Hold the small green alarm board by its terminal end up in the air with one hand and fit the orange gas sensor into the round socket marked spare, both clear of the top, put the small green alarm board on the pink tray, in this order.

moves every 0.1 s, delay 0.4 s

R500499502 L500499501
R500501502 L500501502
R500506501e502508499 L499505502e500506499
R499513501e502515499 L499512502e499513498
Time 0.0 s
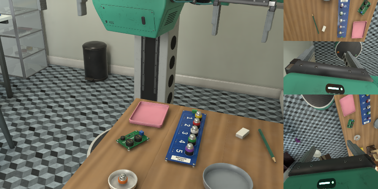C526 R459529418500600499587500451110e397489487 L565546426500600501413500549110e643524462

R499519501e501521499 L499519501e499520498
R499523501e500523499 L500524501e500521501
R500525502e500525498 L500525501e501522502
R500521502e501522499 L500521502e500520500
R500519502e502521499 L499518501e499520499
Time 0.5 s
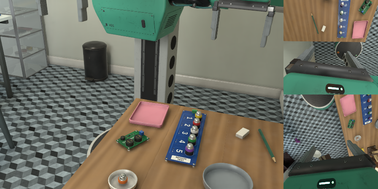C526 R459533418500600500587500451110e397492487 L565550426500600501413500549110e643527463

R499520501e501522499 L499520501e500521499
R499521501e501522499 L500520501e500520500
R500519501e501521499 L500519501e500519500
R500517502e501520499 L500518502e500519499
R500516502e502519499 L499516502e499518499
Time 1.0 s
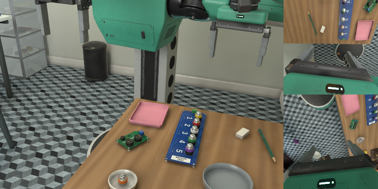C526 R459545418499600499587500451110e397503487 L565562426500600501413500549110e643538463

R499518502e501520499 L499518502e500519499
R500517501e502519499 L500517501e500518499
R500518501e502520499 L500517501e500518499
R500519502e501521499 L500519501e500520499
R499519502e501521499 L499518501e499519499
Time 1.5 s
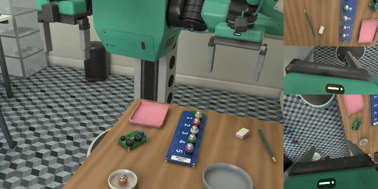C526 R459555418500600499587500451110e397514487 L565572426500600501413500549110e643549463

R499513501e502517500 L499512501e499517497
Re503510500 L500506502e499511497
hold
hold
L499499501
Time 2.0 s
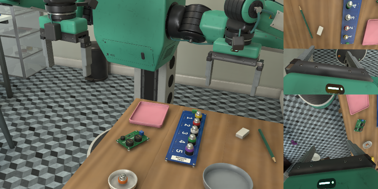C526 R459565418499600499587500451110e397524487 L565582426500600501413500549110e643559463

hold
L499499501500500500460
L497500500
L494501499500501500500
L482503494500503500500
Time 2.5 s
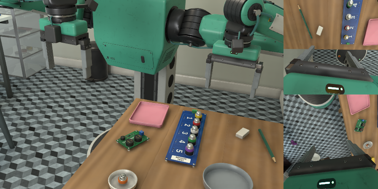C526 R459566418500600499587500451110e397526487 L565583426500600501413500549110e643562462

L469505488499504500500
R499500501e501502499 L457507482499506500500e478469464
L450508479500507500500e472459461
L446507477499508500500e465452460
L444509478499508501500e458451462
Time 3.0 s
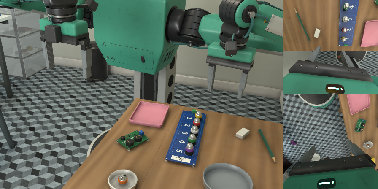C526 R459566418499600499587500451110e397526487 L560585424500600501414500552070e641560459

L446509478499508501500e455457465
L446508478499508501500e450460467
L445509478499508501500e446463470
L445509478499508501500e443467473
L451508480499507501500e446472479
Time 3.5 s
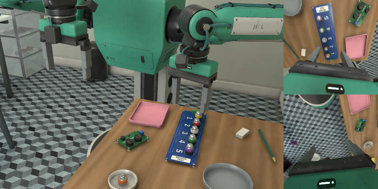C526 R459566418499600500587500451110e397526487 L533590413501600501421500562070e625539440

L458506483500506501500e453482483
L471504489499504501500
L483502494499503501500
L493500498
hold
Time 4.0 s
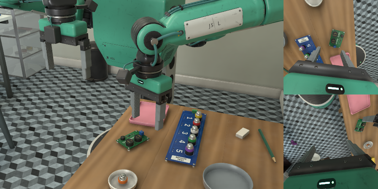C526 R459567418500600500587500451110e397526487 L507595402501600500430501572070e597520426

hold
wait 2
L500498501
L500497502
hold
hold
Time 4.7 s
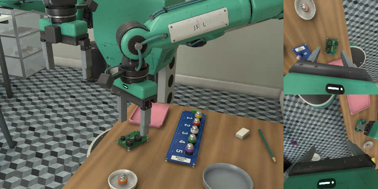C526 R459566418499600499587500451110e397526487 L500596399500600500433500574070e588518423

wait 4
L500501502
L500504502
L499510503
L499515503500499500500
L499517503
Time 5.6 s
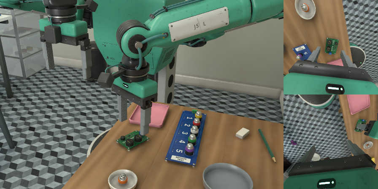C526 R459566418500600499587500451110e397526487 L500596399500600500433500574070e588518423

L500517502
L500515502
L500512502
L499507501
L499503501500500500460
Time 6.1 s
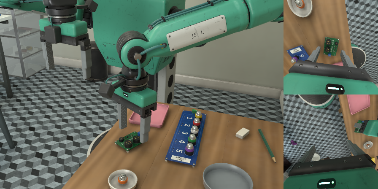C526 R459566418500600499587500451110e397526487 L500603400500600500432500574070e587519422

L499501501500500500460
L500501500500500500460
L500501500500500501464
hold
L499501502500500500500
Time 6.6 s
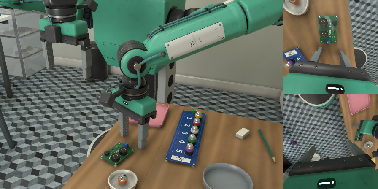C526 R459566418499600499587500451110e397526487 L500607400500600500432500574047e586521421

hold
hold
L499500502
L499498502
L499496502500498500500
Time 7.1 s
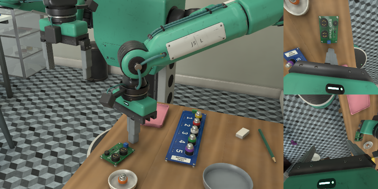C526 R459566418499600499587500451110e397526487 L501607400500600500432500574000e586521421

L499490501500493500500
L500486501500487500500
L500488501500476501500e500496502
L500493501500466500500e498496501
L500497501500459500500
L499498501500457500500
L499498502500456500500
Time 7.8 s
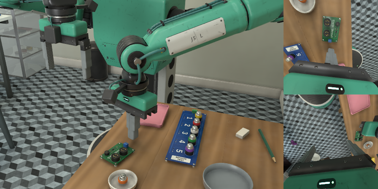C526 R459566418500600499587500451110e397526487 L500604400500600500423500564000e586519422

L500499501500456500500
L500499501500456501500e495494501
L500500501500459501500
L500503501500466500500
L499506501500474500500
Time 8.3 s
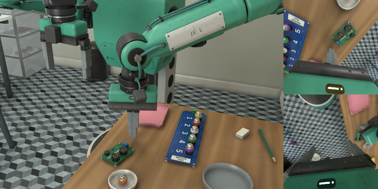C526 R459566418500600499587500451110e397526487 L500603400500600500400500494000e585515423

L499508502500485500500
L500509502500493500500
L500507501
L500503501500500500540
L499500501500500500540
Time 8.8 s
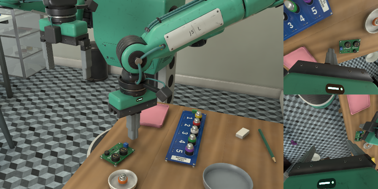C526 R459566418500600499587500451110e397526487 L500605400500600500422500437000e582511424

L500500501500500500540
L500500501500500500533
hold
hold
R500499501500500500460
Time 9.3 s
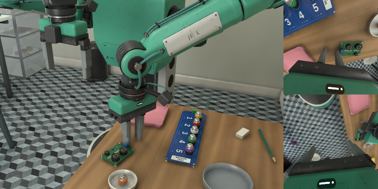C526 R459566418500600499587500451110e397526487 L500607400500600500425500434038e581512424

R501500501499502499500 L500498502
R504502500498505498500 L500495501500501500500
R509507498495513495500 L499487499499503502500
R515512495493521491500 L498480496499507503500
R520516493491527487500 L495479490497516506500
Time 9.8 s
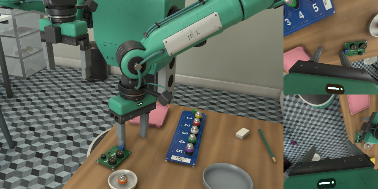C526 R459566418500600500587500451106e397526487 L500607400500600500425500434060e581512424

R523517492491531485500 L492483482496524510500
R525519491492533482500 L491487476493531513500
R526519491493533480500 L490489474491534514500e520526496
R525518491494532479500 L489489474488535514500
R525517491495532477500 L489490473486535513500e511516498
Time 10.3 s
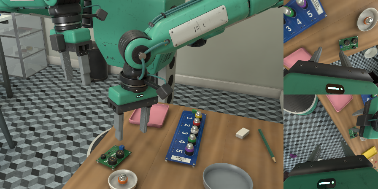C526 R466572415512598486565482426070e394530488 L499600397493600498415493448060e585511425

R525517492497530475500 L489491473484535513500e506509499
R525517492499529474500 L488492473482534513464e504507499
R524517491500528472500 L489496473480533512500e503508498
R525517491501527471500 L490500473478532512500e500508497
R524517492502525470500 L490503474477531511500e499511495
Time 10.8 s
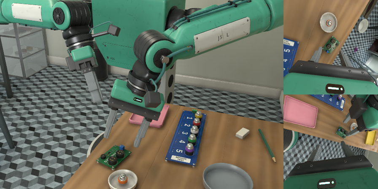C526 R480582409532587462503459409070e389539488 L493595383466594494406467510060e594522424

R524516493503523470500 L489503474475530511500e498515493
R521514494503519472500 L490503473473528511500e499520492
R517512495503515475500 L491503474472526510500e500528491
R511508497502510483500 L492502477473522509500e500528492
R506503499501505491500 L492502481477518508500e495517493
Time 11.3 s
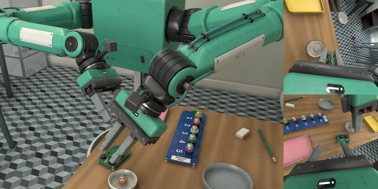C526 R491591404547569445447472420070e388554487 L488595370443581490435463566024e596526423

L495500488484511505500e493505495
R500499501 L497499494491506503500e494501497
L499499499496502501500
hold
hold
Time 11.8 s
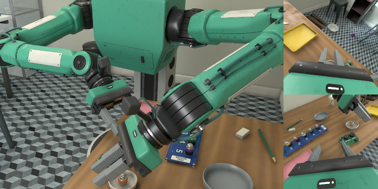C526 R499597401556552435424500435070e390574487 L482597356423562486478495597024e595536420

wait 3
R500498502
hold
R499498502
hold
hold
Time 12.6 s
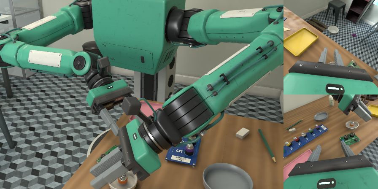C526 R499597401556552435424500434070e390575487 L482597354422560485481500598024e594536419

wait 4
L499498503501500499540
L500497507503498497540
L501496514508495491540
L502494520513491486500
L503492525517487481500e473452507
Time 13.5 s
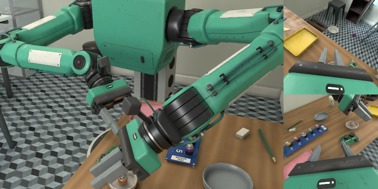C526 R499596401556552435424500434070e390575487 L482597354422560485481500598024e594536419

L505493529519483478500e472458507
L507496531518481476500e470466506
L508501532517479475500e469475503
L508505531515478475500e469483500
L507508530512478475500e469491496
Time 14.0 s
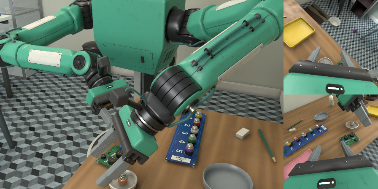C526 R499596402556552435424500434070e390575487 L483596360433573487471490595070e588520422

L506509528509480477500e471498494
L505508524507483480500e475503493
L504505516504489487500e484506493
L502501509502494493500e491506495
L501500505501498497500e496505496
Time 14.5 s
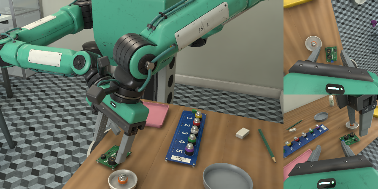C526 R499596402556552435424500434070e390575487 L488596377478597495430487570070e574507425

hold
hold
hold
hold
hold
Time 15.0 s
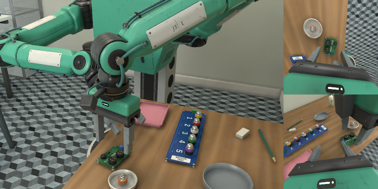C526 R499596402556552435424500434070e390575487 L490599384500600500417500555070e567508423

hold
L500500501
L500503500e501510495
L500509499e503517491
L500514499500499500500e500517491
L500515499
L500514500
L500509501
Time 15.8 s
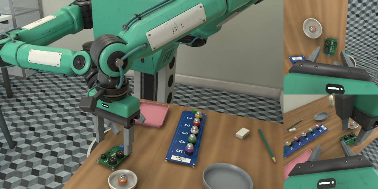C526 R499596402556552435424500434070e390575487 L490599384500600500417500555070e568509422

L500504502
hold
L499499501
L499499501500500500460
L500499501500500500460
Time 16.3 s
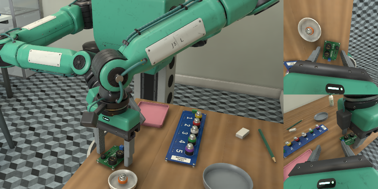C526 R499596401556552435424500434070e390575487 L490607383500600500416500555070e568514419

L500499501500500500460
L500499501500500500490
L500499501500500500490
L500499501500500500490
hold
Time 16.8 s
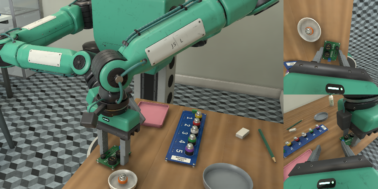C526 R499596402556552435424500434070e390575487 L490607383500600500416500555049e568515419

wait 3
L500498501500499500500
L502497502499497500500
L508494503499489500500
L514493504500479500500
L521494506501467501500
L525496508501459500500e522499506
L525498510500457500500e524501506
L522500511500460500500
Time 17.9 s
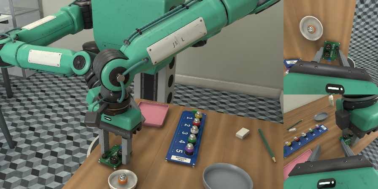C526 R499596401556552435424500434070e390575487 L491606383500600500413500549049e569513420

L516502510500470500500
L510504507500480500500
L505504504500490500500
L502502501500497500511
hold
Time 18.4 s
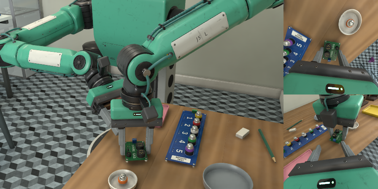C526 R499596401556552435424500434070e390575487 L502605386499600500401499489049e580511424

hold
L500500502
hold
L500497502
L500494501
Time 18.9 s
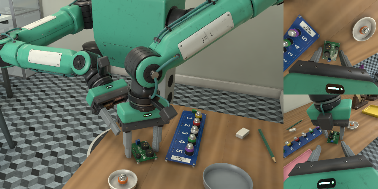C526 R499596401556552435424500434070e390575487 L506607388500600500406499465060e582510425

L499486499500504501500
L498480497500510502500
L496479492499520505500
L493482486497530508500
L492486482495538510500
L491488480494543511500
R501499500500501500500 L491490480492544511500
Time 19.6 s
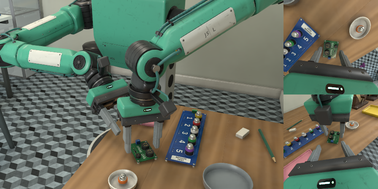C526 R499596402556552435424500434070e390575487 L506602388498600500404498471060e583509426

R502498498500503500500 L491493480489544511465
R504497493501507500500 L491496481487543512500e506518495
R507497488501511500500 L491499481486542512500e501511496
R509497483501515501500 L490501480484542511500e498507496
R510496481500517501500 L491502480482541510500e497510494
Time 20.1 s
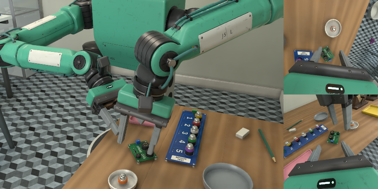C526 R499596401556552435424500435070e390575487 L501596378480598500409481538060e591518424

R510494482499516500500 L492502483482536510500e498510495
R508495485498514499500 L493502486484529509500e498510495
R505496491499509499500 L495500491489519506500
R502498496499505500500 L497499496494510503500
L499499499497504501500
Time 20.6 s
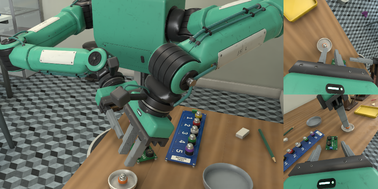C526 R503595394541553426412500452070e400577482 L496596367459591500467485593025e592525422

R500499501
hold
hold
hold
hold
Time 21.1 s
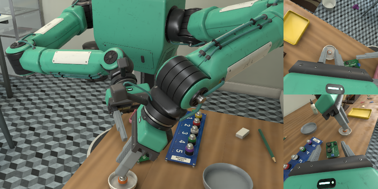C526 R505594389530551420406500465070e408578478 L494597362450586499498500600025e593528421

hold
R500501501
R500504501
R500511502
R499516503500499500500
R499518502
R500514501
R500510502
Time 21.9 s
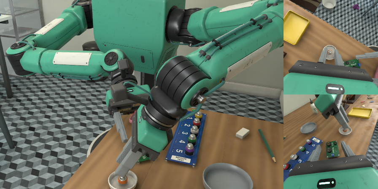C526 R506595389530551420406500465070e408578478 L494597362450586499498500600025e593528421

R500505502500500500460
R500501501500500500460
R501501502500500499460
R502501502500500500490
R502501502501500500490
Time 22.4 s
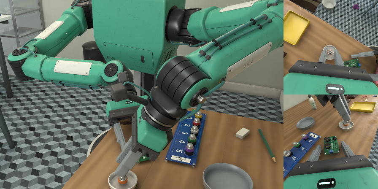C526 R506603389531551420407500464070e408584480 L494597362450586499498500600025e593528421

R501501502501500500490
hold
R500498502
R500494502501499500500
R500485504501497500500
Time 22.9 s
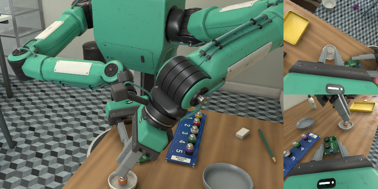C526 R505603389530551420406500465049e408584480 L494597362450586499498500600025e593528421

R500477507501494501500
R501474515502488502500
R502476522504482502500e481471502 L500499502
R502478527504477501500e476473506
R503480530503474501500e476475508
R503480531501473499500
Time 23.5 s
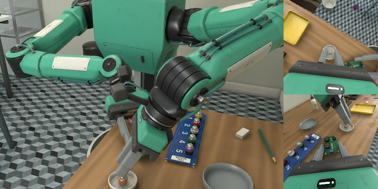C526 R506598390533553422408500461049e406580479 L494597362450586499498500600025e593528421

R502480531499473497500
R502480528497476496500
R501483524497480495500
R501489517498487496500
R500494509499493498500
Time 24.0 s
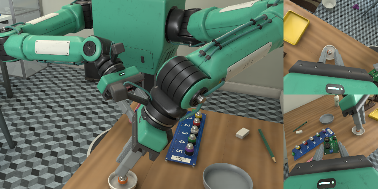C526 R507588404559557443430500428049e395567483 L494597363450586499498500600025e593528421

R501497505499497499500
hold
hold
hold
hold
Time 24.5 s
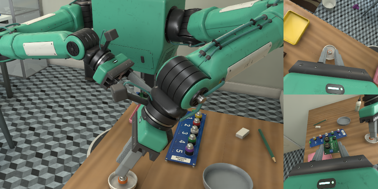C526 R508581414576552461455500411049e390570486 L494597363450586499498500600025e593528421

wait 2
L500500501
L500502501e495496499
L500506501e493495498
L499509501e493497498
L500511501500500499500
L500510501
L500506502
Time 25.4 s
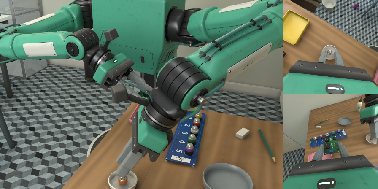C526 R508581414577551462455500410049e390570487 L494597362450586499498500600025e592528421

L500503502500500500475
hold
L499500501
hold
L499499501
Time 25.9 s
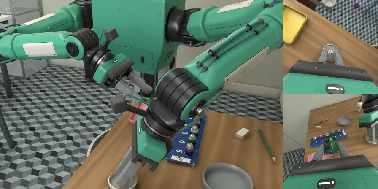C526 R508581414577551462455500410049e390570487 L494602362450587499498500600025e591527420

L500497501
L500493502499501500500
L501485508499504499500
L503476516499508498500
L506469530499516496500
L509466544499525494500
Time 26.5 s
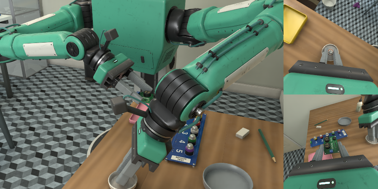C526 R508581414577551462456500410049e390570487 L494603362450587499498500600019e591527420

L511465554499531494500
L513465559500534495500
L514466561501535497500
L514468560502535499500
L512475557503533500500
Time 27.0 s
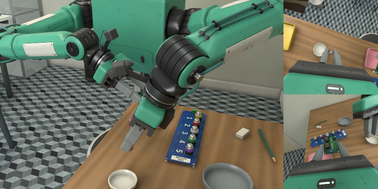C526 R508581414577551462456500410049e390570487 L498589376457590510526501597019e595523424

L511483552504531501500
L510493544505526502500
L508499535504520503500
L505502523503513502500
L502501514502507501500
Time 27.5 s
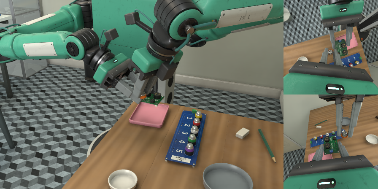C526 R508581414577551462456500410049e390570487 L505574406473590533576499565019e603520430

R499499501
L500499503500501500500
hold
hold
hold
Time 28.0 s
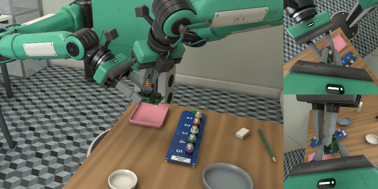C526 R508581414577551462456500410049e390570487 L508574419480587545591499542019e605522430

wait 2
L499501500
L499503499
L499504499500500499500
L499504500
L499503501
L500503501
L500503501
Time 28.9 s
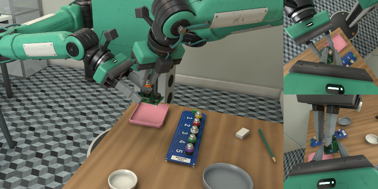C526 R508581414577551462455500410049e390570487 L508574418480587545591499542019e605522430

L500503501
L499505502
L500507502500500500500
L500506502
hold
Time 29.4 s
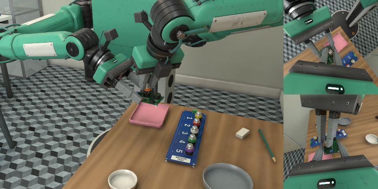C526 R508581414577551462455500410049e390570487 L508577418481587545591498542019e605523429

hold
L500505502
L500508503
L500510503
L500510503
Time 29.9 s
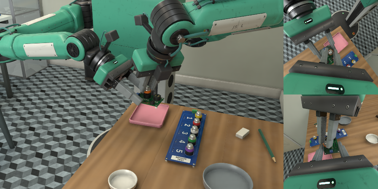C526 R508582414577552462456500410049e390570486 L508578418481587545591498542019e605523429

hold
hold
L499506503
hold
hold
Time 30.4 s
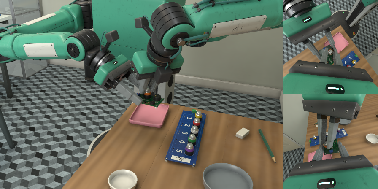C526 R508582414576552462456500410049e390570486 L508580418480587545591499542019e605524429

L500503502
L500499501
L500496501
L500496501
L500497501
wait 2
L500499501500500500510
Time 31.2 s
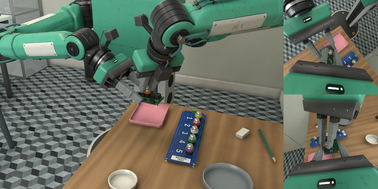C526 R508580414577551462456500410049e390570486 L508578418481587545591498542019e605523429

L500499501500500500505
hold
hold
L499498501
L499496501
R500500501 L500492501
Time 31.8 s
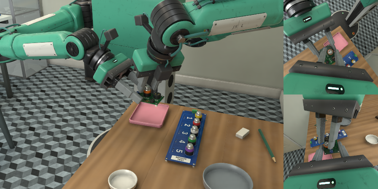C526 R508580414577551462455500410049e390570487 L508578418481587546591498542023e605523429

R500501501 L502486501
R500504504 L508481497
R501509507 L517478492
R502515515500499501500 L526477487
R503521526 L534478484
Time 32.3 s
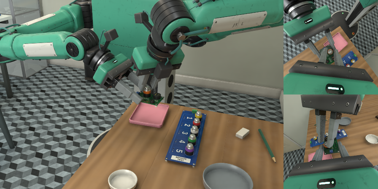C526 R508581414577551462456500410049e390571487 L509576418481587546591498542024e605523429

R504523534500498500500 L537480482
R504520536500498500500 L534483484
R504515529 L525488488
R502509518 L515492493
R501504509 L506496497
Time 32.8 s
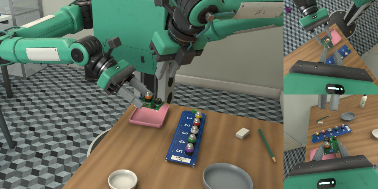C526 R509589421577552463456500410049e388573488 L521565411480587546591499542024e610523433

hold
L500499501
hold
hold
R499501502
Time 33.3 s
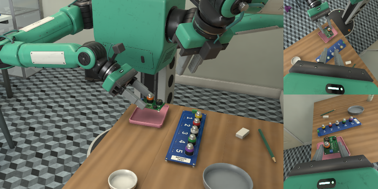C526 R511595431578552464458500409049e385578492 L530561406481587546591498542024e615525436

R499504502
R500509502
R500513501500499500500
R500514502
R499511502
R499507502
R499503501500500500510
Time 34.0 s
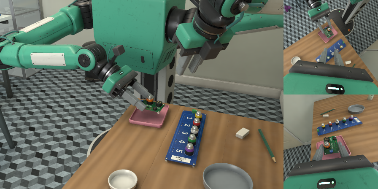C526 R511597432577552464458500409049e385579492 L530561406481587546591498542024e615525436

hold
hold
hold
hold
R500497501
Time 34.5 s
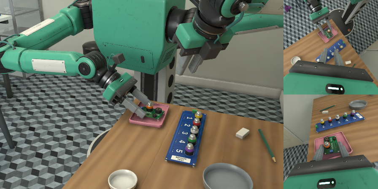C526 R511602432578552465459500409052e385583493 L530561406481587546591498542024e615525436

R499494502
R496486503e496490500
R492477504e493484501
R488466506e489479503
R484459508e488478505
R483457508e486478507
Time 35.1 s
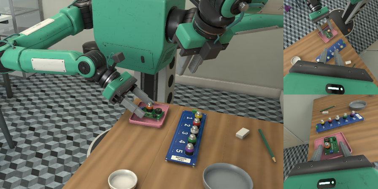C526 R511601432578552465459500409059e385582493 L530561406481587546591498542024e615525436

R484462508e488480507 Le499503498
R489475506e492488505
R494486503e495493503
R498494502
hold
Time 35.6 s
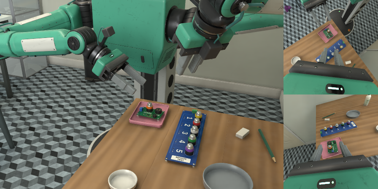C526 R503582435578552465459500409059e379572495 L530561406481587546591498542024e615525436

hold
hold
hold
hold
hold
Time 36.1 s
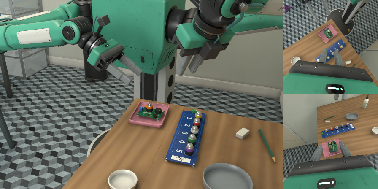C526 R501577436578552465459500409059e377567497 L530561406481587546591498542024e615526436

hold
hold
hold
hold
hold
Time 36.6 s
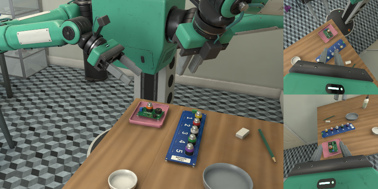C526 R501577436578552465459500409059e377567497 L530561406481587546591498542024e615526436

done
